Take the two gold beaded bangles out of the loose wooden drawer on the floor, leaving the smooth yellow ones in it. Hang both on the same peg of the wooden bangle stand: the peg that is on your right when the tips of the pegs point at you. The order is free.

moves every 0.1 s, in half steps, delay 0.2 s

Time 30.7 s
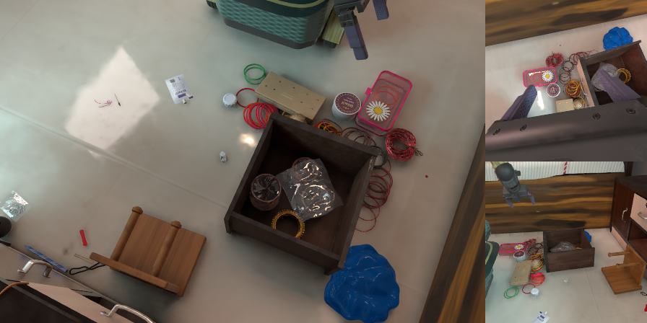C567 R561629369547582466451492413110e528510422

hold
R499502495500502500500
R495504485502506501491
R490510466505514503500
R486516450507520504490
R480524432509526505500
R476526423510532506491
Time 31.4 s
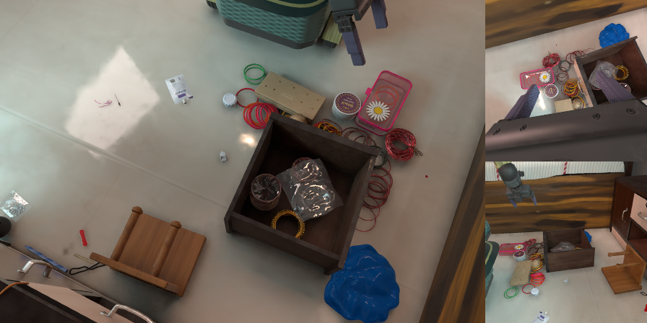C567 R559630364543583465445494417092e528511420

R476526420510534506500
R479524427509530505500
R480522432509528505491e513528459
R478526428509530505500e541534459
R476534423508534507491
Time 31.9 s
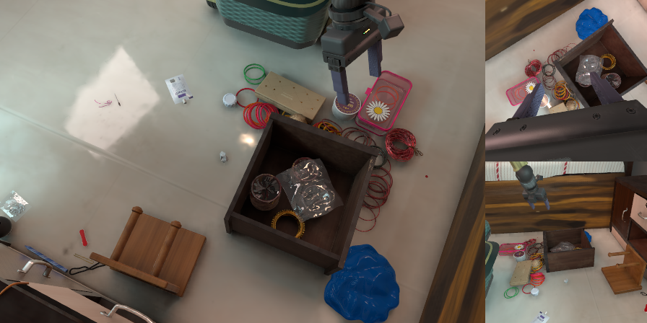C567 R553638344529588463425497434073e528518407

R477550426505534503500
R482556433500532500492
R486546454498524499500
R496528476498514499500
R497518486498508499500
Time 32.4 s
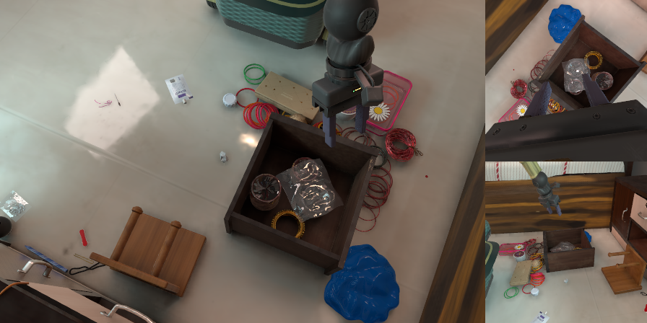C567 R547650326515591461409497458056e538530394

R496516488498508499500e457514479
R495524492500508500500e432520473
R495526492500506500500e406528467
R497516486498506499500e396534470
R497508482495508497500e428530480
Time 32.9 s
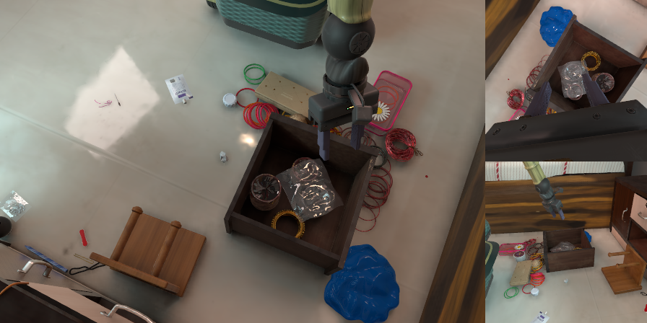C567 R546656322512591460406497466056e529536387

R499516483495508497491e465528481
R494546471495516497500e468556464
R487574452492526498493e459590448
R484590446493532496500
R485586447493534496495
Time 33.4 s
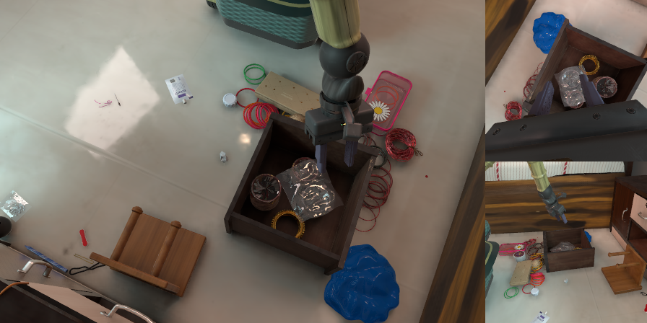C567 R544665316509589455403498477040e512546379

R486578454495534497500
R488564465498534496500
R491550476502534497500
R491538483507536497500
R494530487507536497500
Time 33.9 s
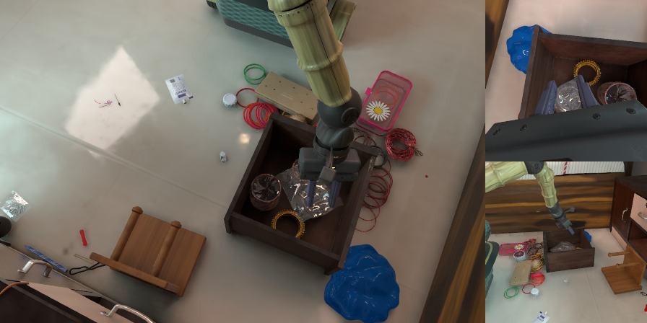C567 R540686304497587451400501508035e509570368

R495530490509536496497
R495530492509536496500
R493528491509536496497
R496528491509534496500
R495528490508534498500
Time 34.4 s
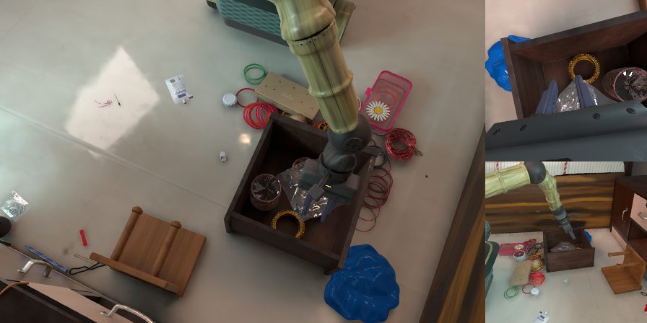C567 R538694301485591461409502541031e514581365

R495526492508532498500
R496522495507528497500
R498516496505520499500
R500510496503512499500
R499504497501506498500
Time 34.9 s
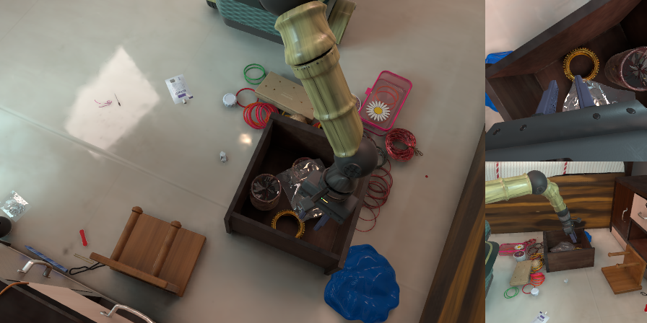C567 R537701299477594473425500566031e517593363

hold
hold
hold
R498508496
R494518494
R492534490
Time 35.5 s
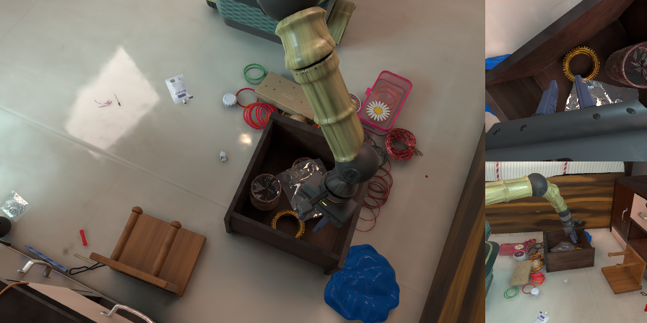C567 R537702299477594475427500569031e518596363

R488544486
R488550486
R488546486
R490540489
R492532490
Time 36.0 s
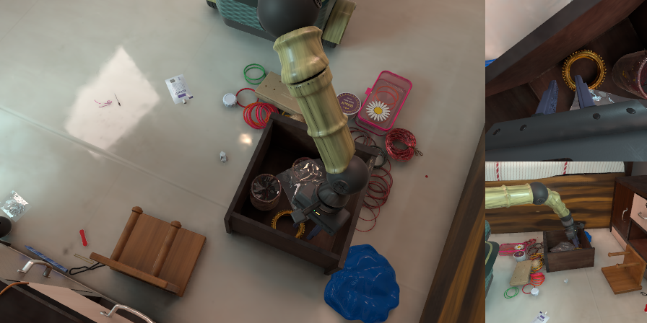C567 R534712296477594475427500569031e519606363

R495520492
R498510496
R500504500
R500500500
hold
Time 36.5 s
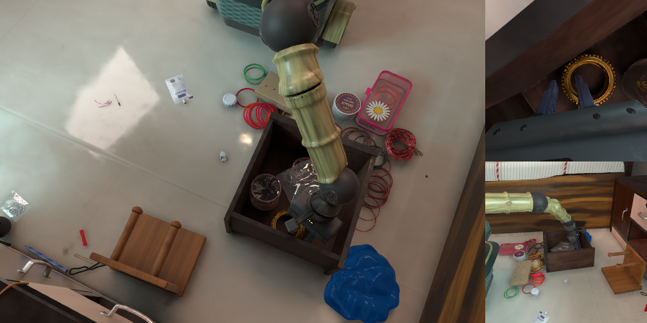C567 R532719294477594475427500569031e520615364

R500498500500500500469
hold
hold
R500500500
hold
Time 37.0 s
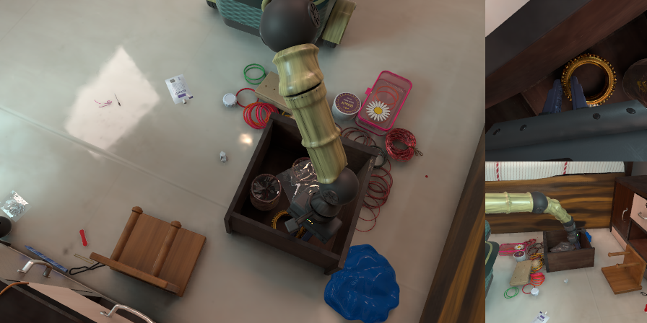C567 R533719294477594475427500568013e520615364

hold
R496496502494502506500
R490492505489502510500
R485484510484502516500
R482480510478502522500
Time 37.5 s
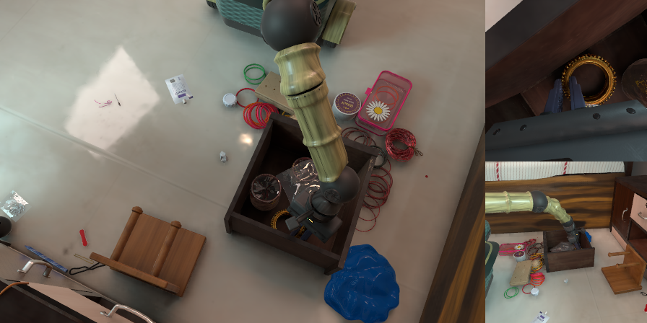C567 R532719294474593473428500569013e521614364

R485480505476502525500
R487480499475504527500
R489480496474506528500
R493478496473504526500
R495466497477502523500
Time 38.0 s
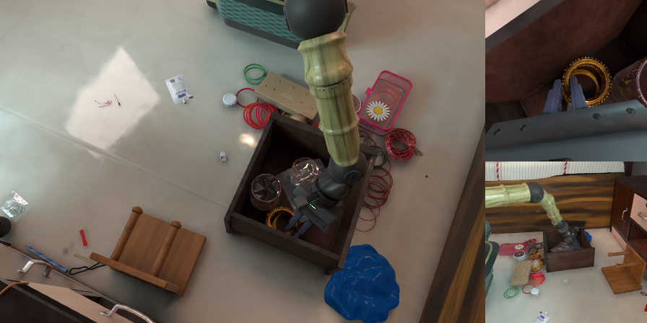C567 R528714295456578456429500571015e529606363

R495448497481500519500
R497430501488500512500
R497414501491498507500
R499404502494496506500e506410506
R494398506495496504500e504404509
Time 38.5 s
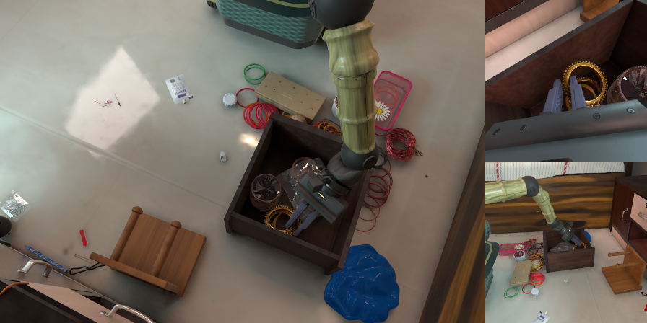C567 R527698295444560443429501571015e539596364

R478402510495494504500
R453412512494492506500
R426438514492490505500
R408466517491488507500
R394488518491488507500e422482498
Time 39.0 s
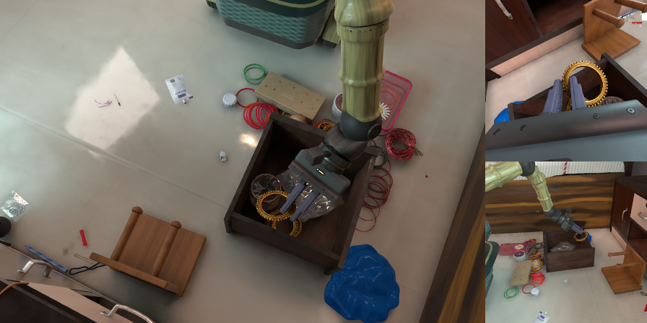C567 R520676297445555437425501566015e537576367

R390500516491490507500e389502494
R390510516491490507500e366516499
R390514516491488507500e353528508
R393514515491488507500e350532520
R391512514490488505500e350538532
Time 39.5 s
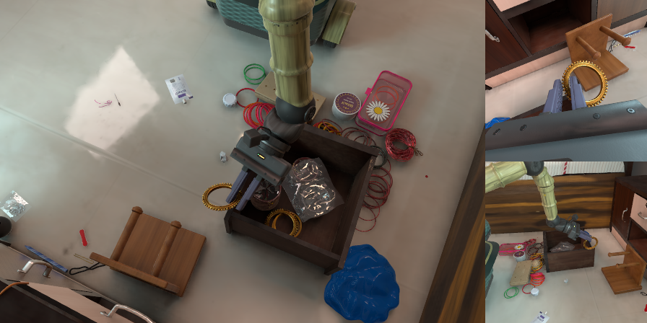C567 R491675302449547428419501558015e512572367

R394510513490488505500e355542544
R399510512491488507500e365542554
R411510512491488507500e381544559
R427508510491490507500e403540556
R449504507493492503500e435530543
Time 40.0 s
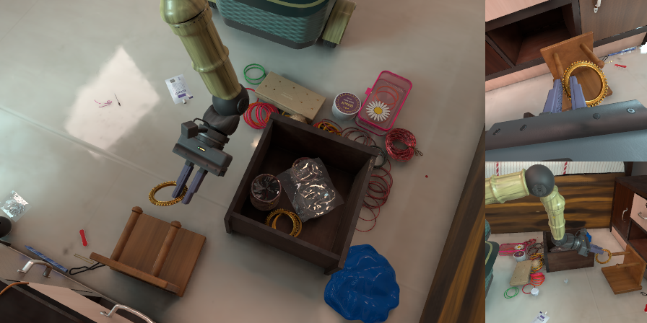C567 R464678306454538420413500549015e474583376

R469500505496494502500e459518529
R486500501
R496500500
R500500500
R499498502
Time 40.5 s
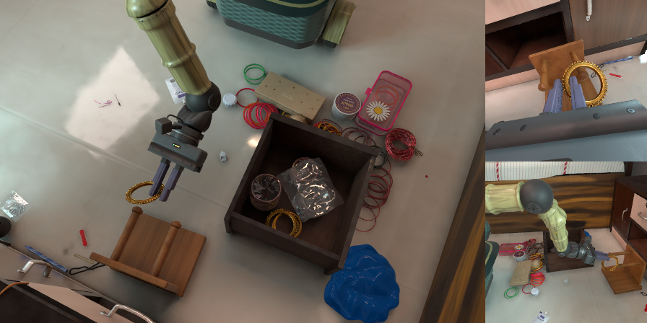C567 R454679307458534416410500544015e458589386

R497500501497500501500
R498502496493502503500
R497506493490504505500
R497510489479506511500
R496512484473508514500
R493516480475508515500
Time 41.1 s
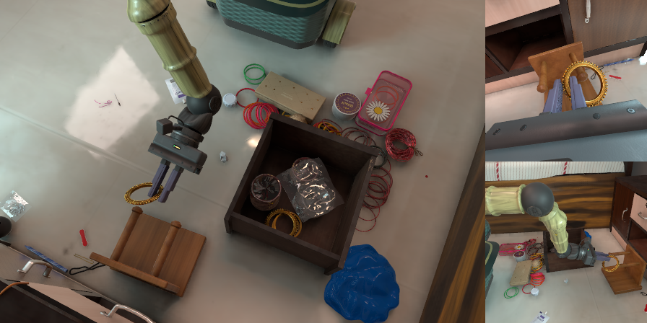C567 R453680306455527415411500546015e458596385

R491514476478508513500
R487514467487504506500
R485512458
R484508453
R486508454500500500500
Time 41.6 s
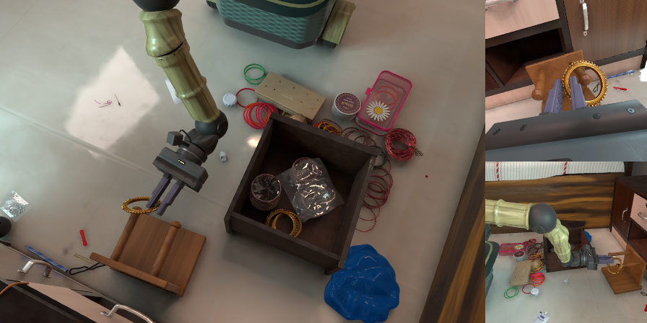C567 R451684300449507414414500551015e463610383

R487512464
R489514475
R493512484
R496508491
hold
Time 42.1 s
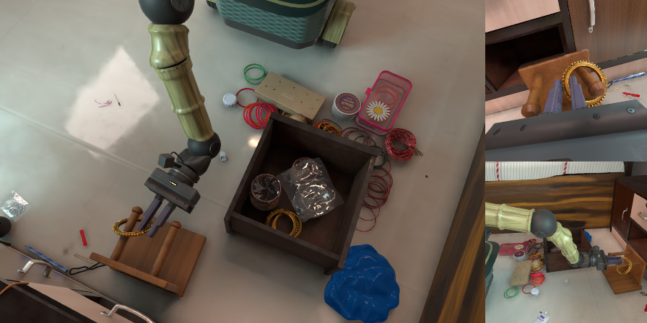C567 R447687290449507414414500551015e467617381

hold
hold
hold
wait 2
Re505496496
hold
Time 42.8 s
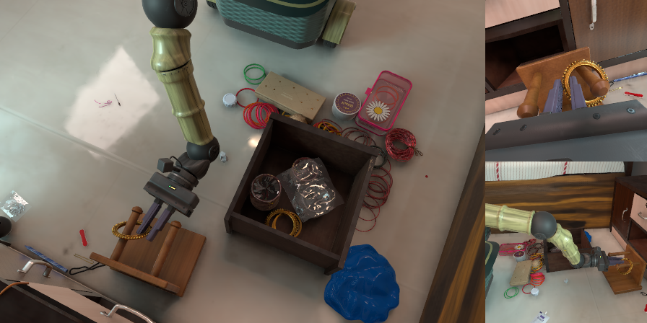C567 R447688289449507414414500551014e467618381

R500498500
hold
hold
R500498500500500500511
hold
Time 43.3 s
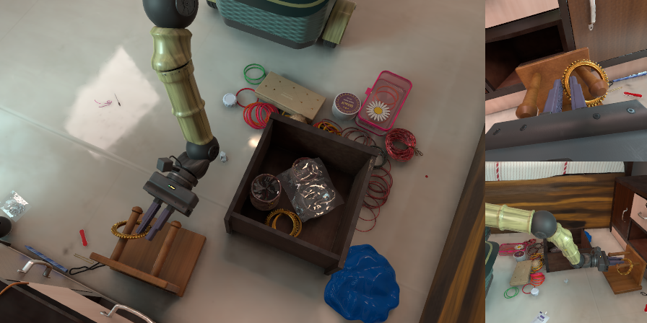C567 R446688289449507414414500551014e468618380

hold
hold
R503500499
R508500507
R513498517
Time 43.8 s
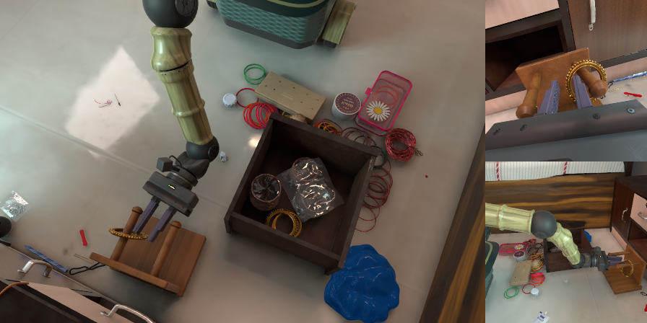C567 R446688289449507414414500551025e468618380

R517496534
R526494546
R532490552504500498500
R534486553510500495500
R528476550517500491500e480434507
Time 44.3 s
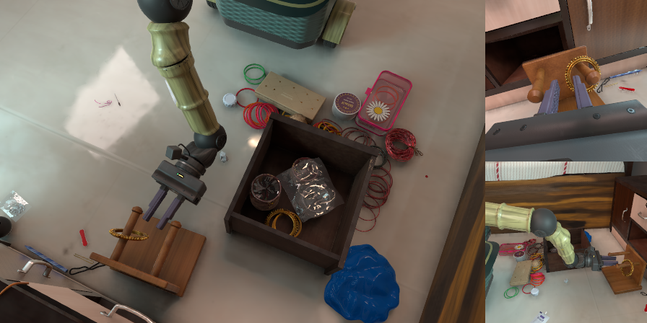C567 R452688297449508414414500551025e466615381

R527472549522500487505
R526468546523500486500
R524472542524500487500
R518478532519500488500
R511486521511500493500e500456504
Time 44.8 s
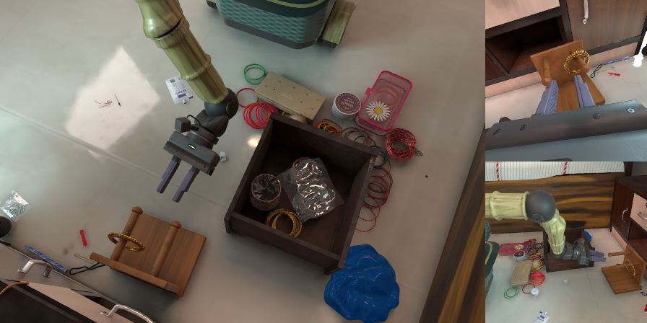C567 R459681310451527417414500551030e460598384

R504492509507500497500e502478501
Re499492502
hold
hold
hold
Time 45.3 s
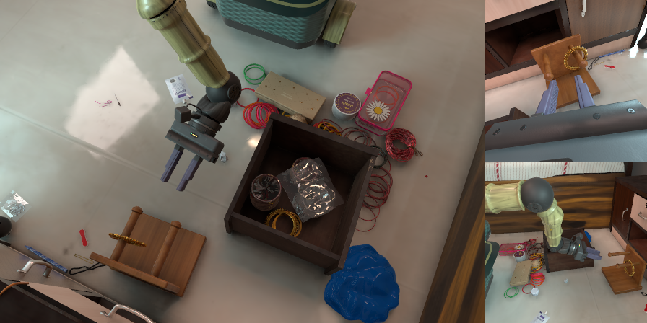C567 R461679314452536420414500551030e459589385

hold
R497500501
R496500500
R496500500
hold
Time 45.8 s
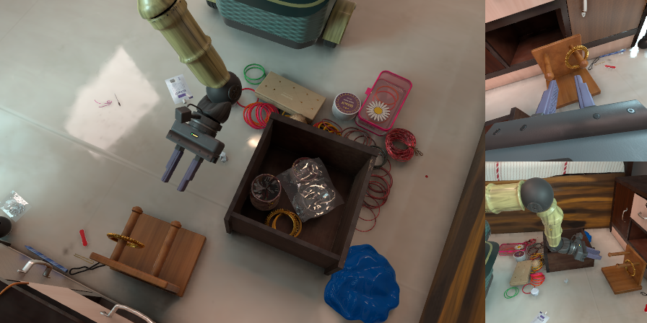C567 R461678314452536420414500551030e459589385

hold
hold
hold
hold
hold
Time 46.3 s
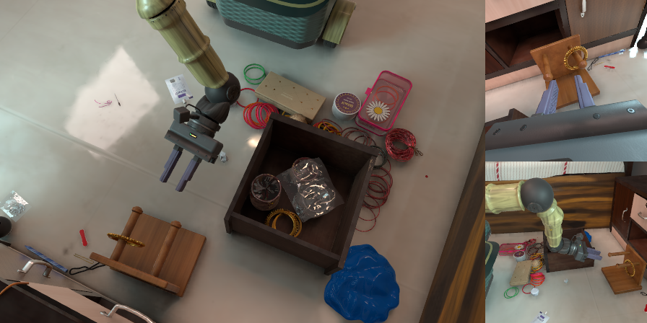C567 R461678314452536420414500551030e459589385

hold
hold
hold
hold
hold
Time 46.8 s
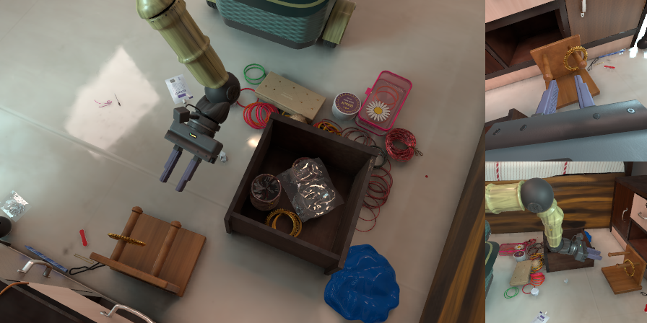C567 R461678314452536420414500551030e459589385

hold
hold
R515500498504498498500
R532500493508498495500
R553498490514496492500
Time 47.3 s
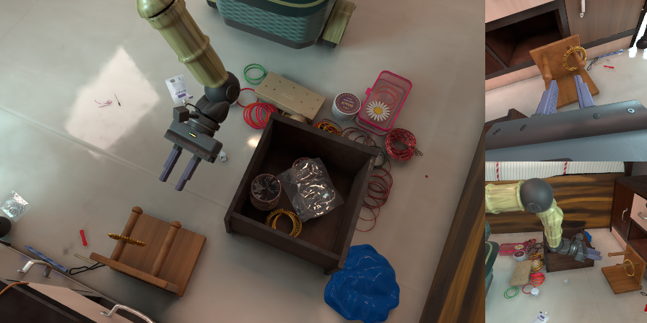C567 R460679314452536420414500552030e459589386

R572500489523496488500e539464477
R592500487530496485500e551452473
R603498485531494484500e560454471
R607498485534494483500
R609498486534494483500
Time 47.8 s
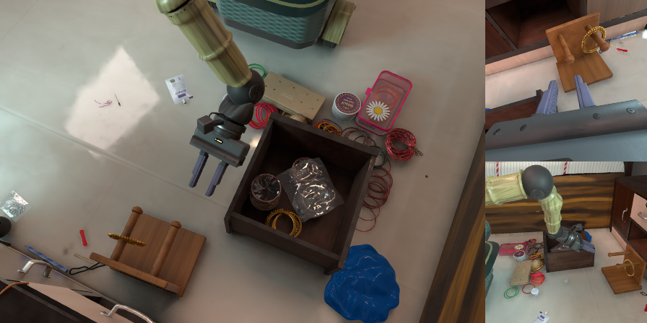C567 R479679311459555427412499548030e467582381

R608498488534494483500
R605498488534494483500
R603502487534496483500
R595512489531496484500
R581530490530496485500
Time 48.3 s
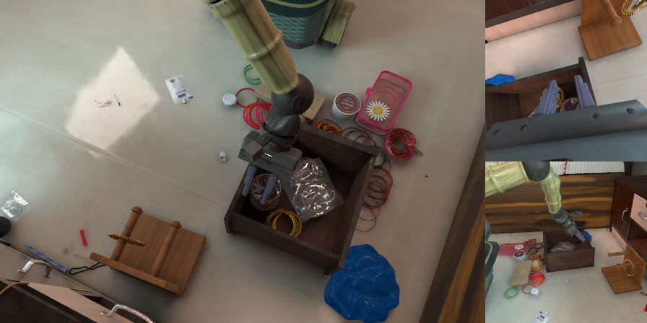C567 R508678307474580446410499543030e485572374

R565544492526498488500
R551558493523500488500
R542566492522500490500
R533564492519500492500
R527554493514500492500
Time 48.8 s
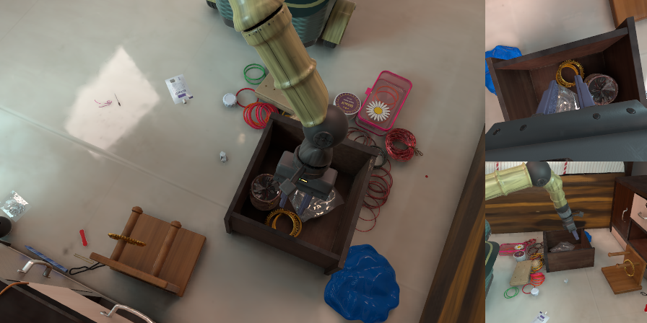C567 R527689304485594468409500541030e497580368

R518538497510500495500
R508524498507500497500
R504510498
hold
hold
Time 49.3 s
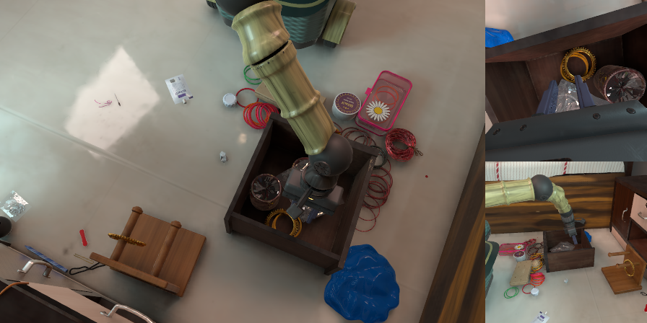C567 R532701302490597478409500541030e501595365

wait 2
R504500500
R507500500
R509498501
R504498500
hold
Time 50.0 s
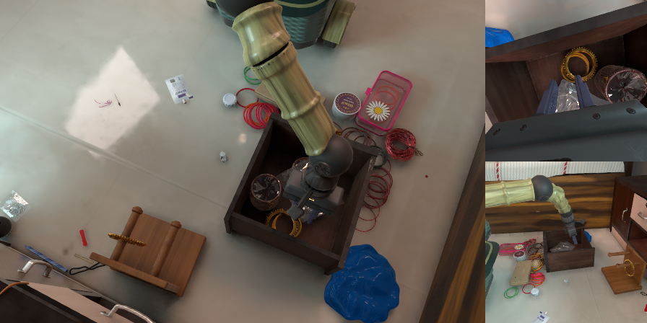C567 R533701302490597478409500541030e501596365

hold
hold
R497508498500500496500
R494518494501500491500
R492532490500500484500
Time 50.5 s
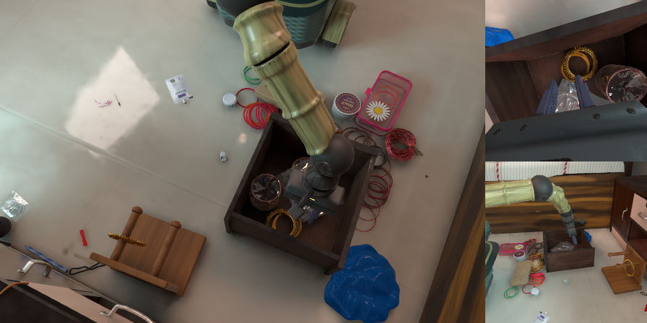C567 R533700302490597478409500541030e501595365

R489540487499500478500
R489548487500500481500
R496548488500500488500
R501542491
R503532495
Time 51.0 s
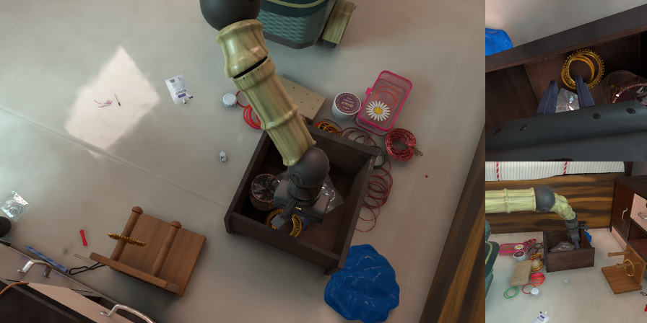C567 R531710300504598478410513541030e495606366

R500522496
R498514496
R497504498
R498500499
R498498499500500500470
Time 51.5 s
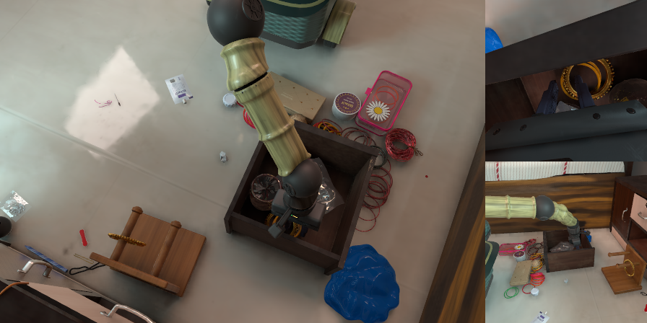C567 R531718298506597478410515541030e498615367

hold
hold
hold
hold
hold
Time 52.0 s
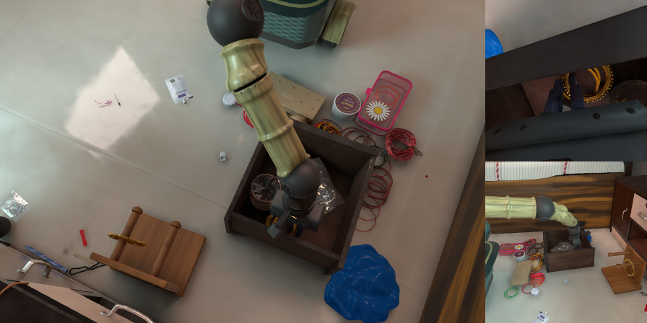C567 R531718298506597478410515541012e497615367

R503496499493506503500
R503492499487510506500
R500488500481514512500
R497486501477518514500e524456491
R496482500471516517500e523464493
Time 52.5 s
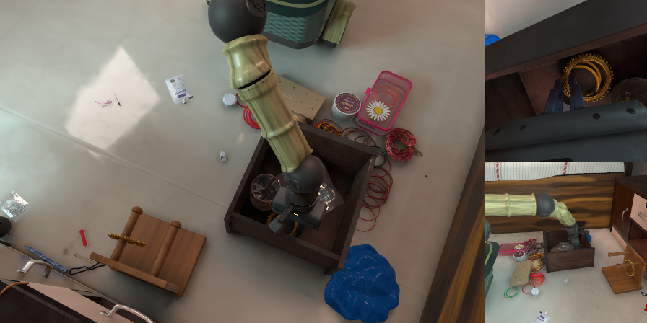C567 R531717298501596472412515545012e498612366

R494482499468510518500
R493480500465506519500
R494478499466504517500e497504501
R498464496470500515500
R499452497477496512500
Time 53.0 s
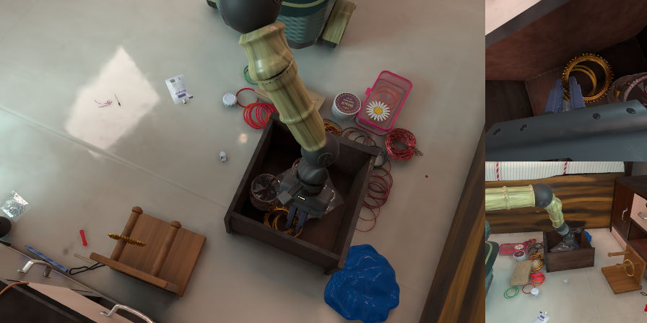C567 R529712298483583447414514550012e503603365

R497434501485494510500
R490422505491494507500
R474410508492496505500
R459408510491498507500
R438416514492500509500
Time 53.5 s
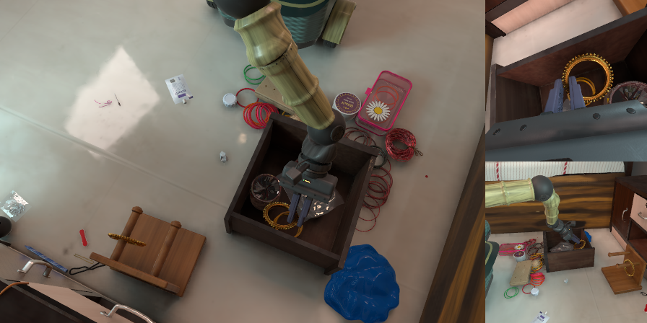C567 R528696299478572434411514544012e500595365

R421428515489502510500
R404448517488502512500e449452527
R395462516487502513500
R389474515487502513500
R387482514486502512500
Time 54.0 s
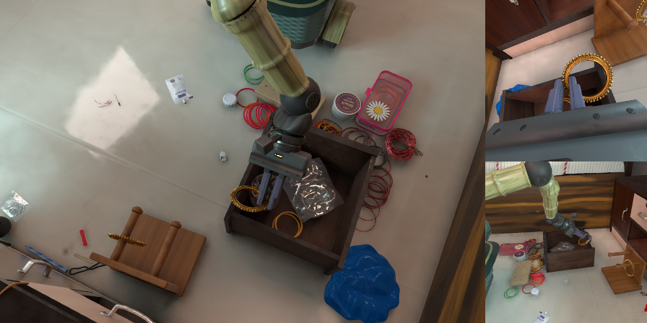C567 R508677303472563427410510543012e488578371

R387492514486502512500
R390498513486504512500e444514527
R392508512485504514500e451522524
R398514511485502514500
R408520510487502513500
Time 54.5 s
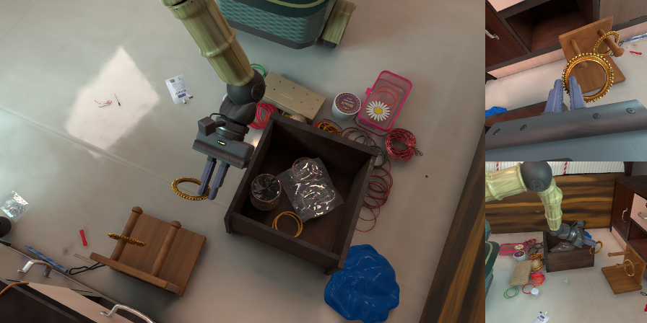C567 R477674307464549421410505544012e471577379

R421520506488502512500
R441518504490502508500e464536521
R458510503494502506500e466534522
R478504501e475520518
Re491506507
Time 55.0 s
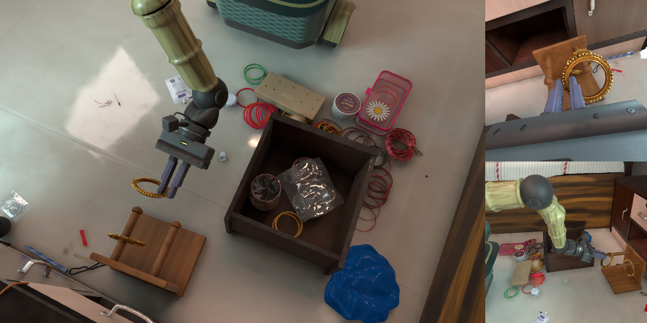C567 R457679309458537417411500545012e460587385

hold
hold
R499506495
R498512485501500498500
R493522473504500498500
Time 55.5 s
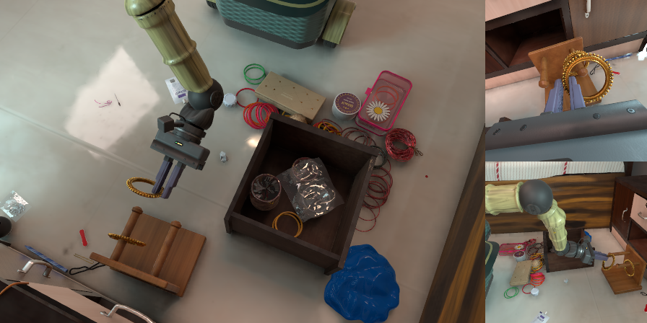C567 R455680309458536417411500545012e457590387

R490528466505500499500
R486526461
R486518461501500498500
R487514464
R487512467
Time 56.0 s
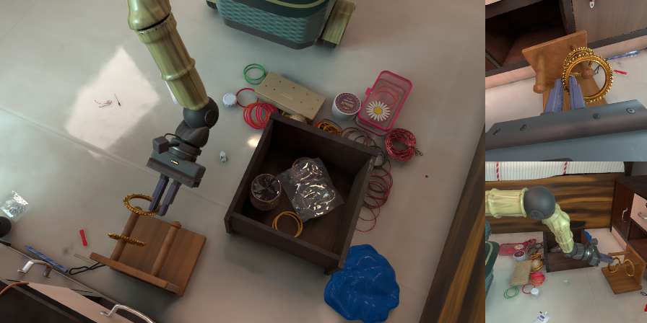C567 R452686300458539418411500545012e459595385

R493514473
R497514482
R499512490
R497508493
hold
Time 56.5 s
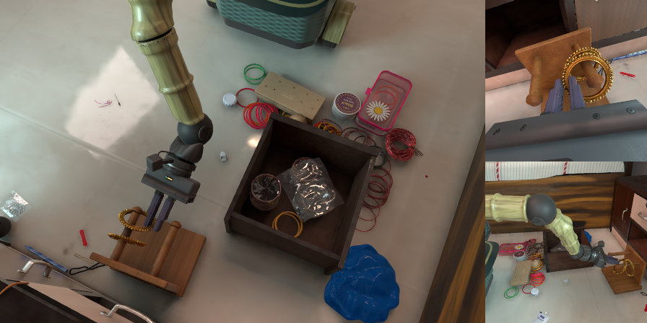C567 R450690294459539418411500545012e461601383

hold
hold
R501502503501500498513
hold
R497500501
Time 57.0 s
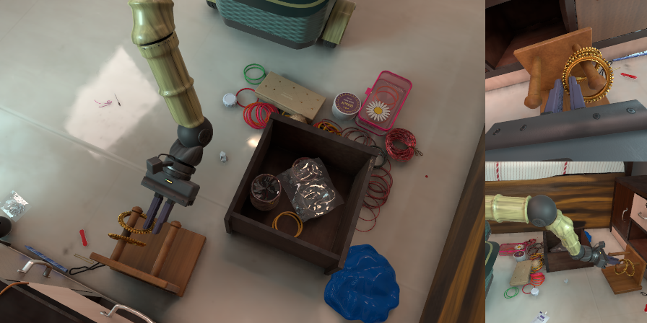C567 R450690293458539418411500545014e461603383

hold
R499496506
R503494514
R512488523e496478502
R521482536
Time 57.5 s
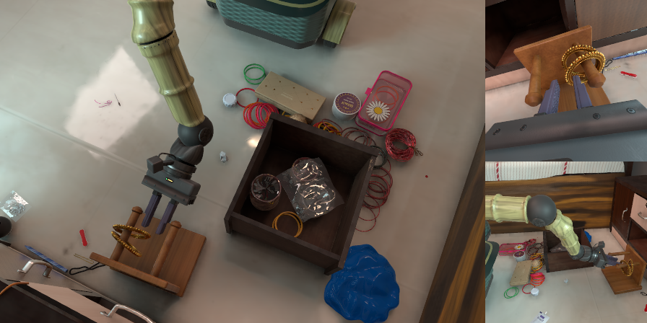C567 R450691294458539418411500545025e461602383

R526472546503500499500
R527468551507500497500
R530460551513498494500
R527456549520498491500
R523452547526500488540e511400513
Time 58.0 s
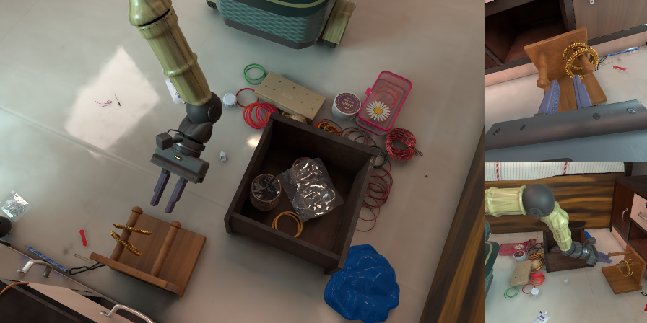C567 R456684305459543419411500545025e459593385

R520454545527500486540e516398516
R517458538523500488540
R511472528516500493540
R507484516509500496536
R504494505
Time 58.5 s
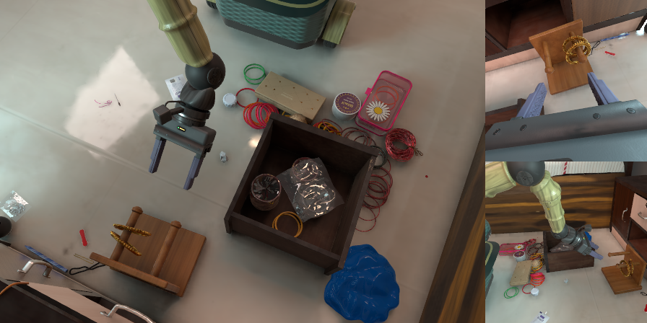C567 R461673317465562430411500545084e461569389

R503498499
hold
R501498498
hold
hold
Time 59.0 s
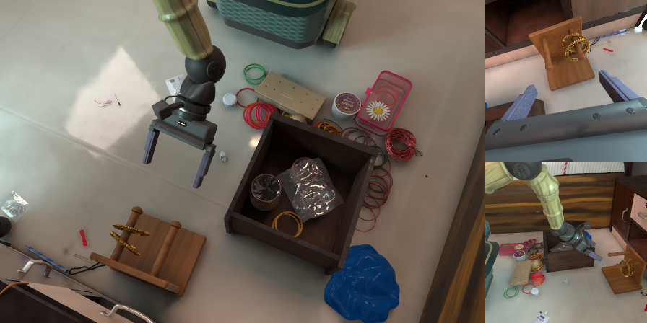C567 R462671318466565432411500545109e462565391

hold
hold
R496500502
R493500503
hold
hold
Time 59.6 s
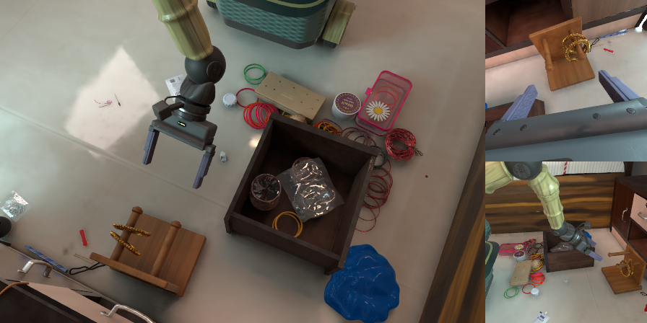C567 R462671318466565432411500545109e462565390

hold
R500498500
hold
R497500501
hold
hold
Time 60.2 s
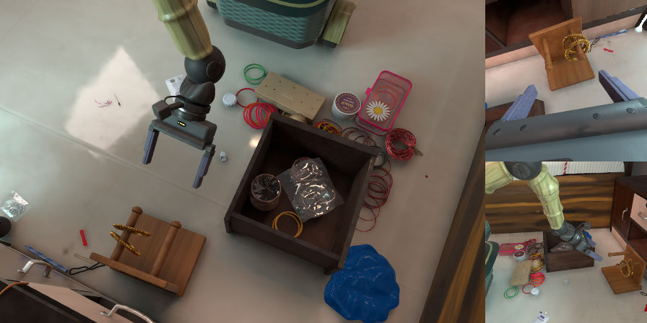C567 R462671318466565432411500545109e462565391

hold
hold
hold
hold
hold
R502498501
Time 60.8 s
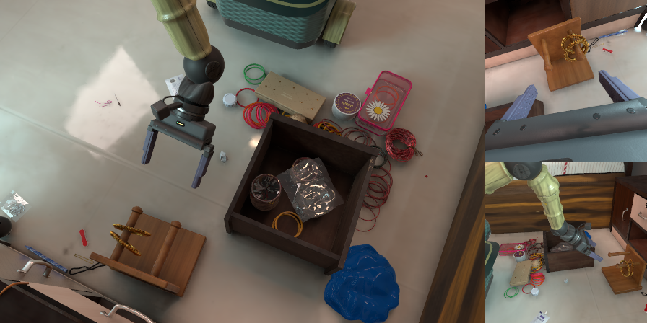C567 R461672318465565432411500545109e461565391

hold
hold
R502500497
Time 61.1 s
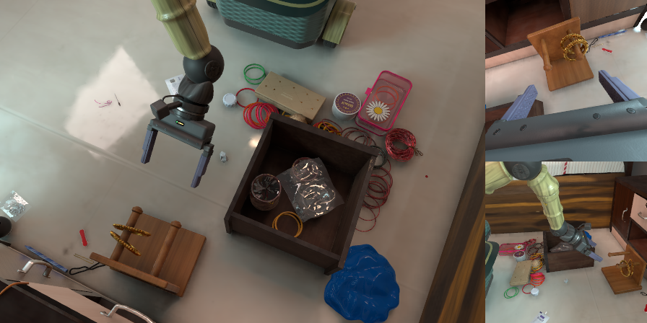C567 R461671318465565432411500545109e461565391

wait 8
R499498502
hold
R499498502
R497498501
hold
hold
R500500500
done
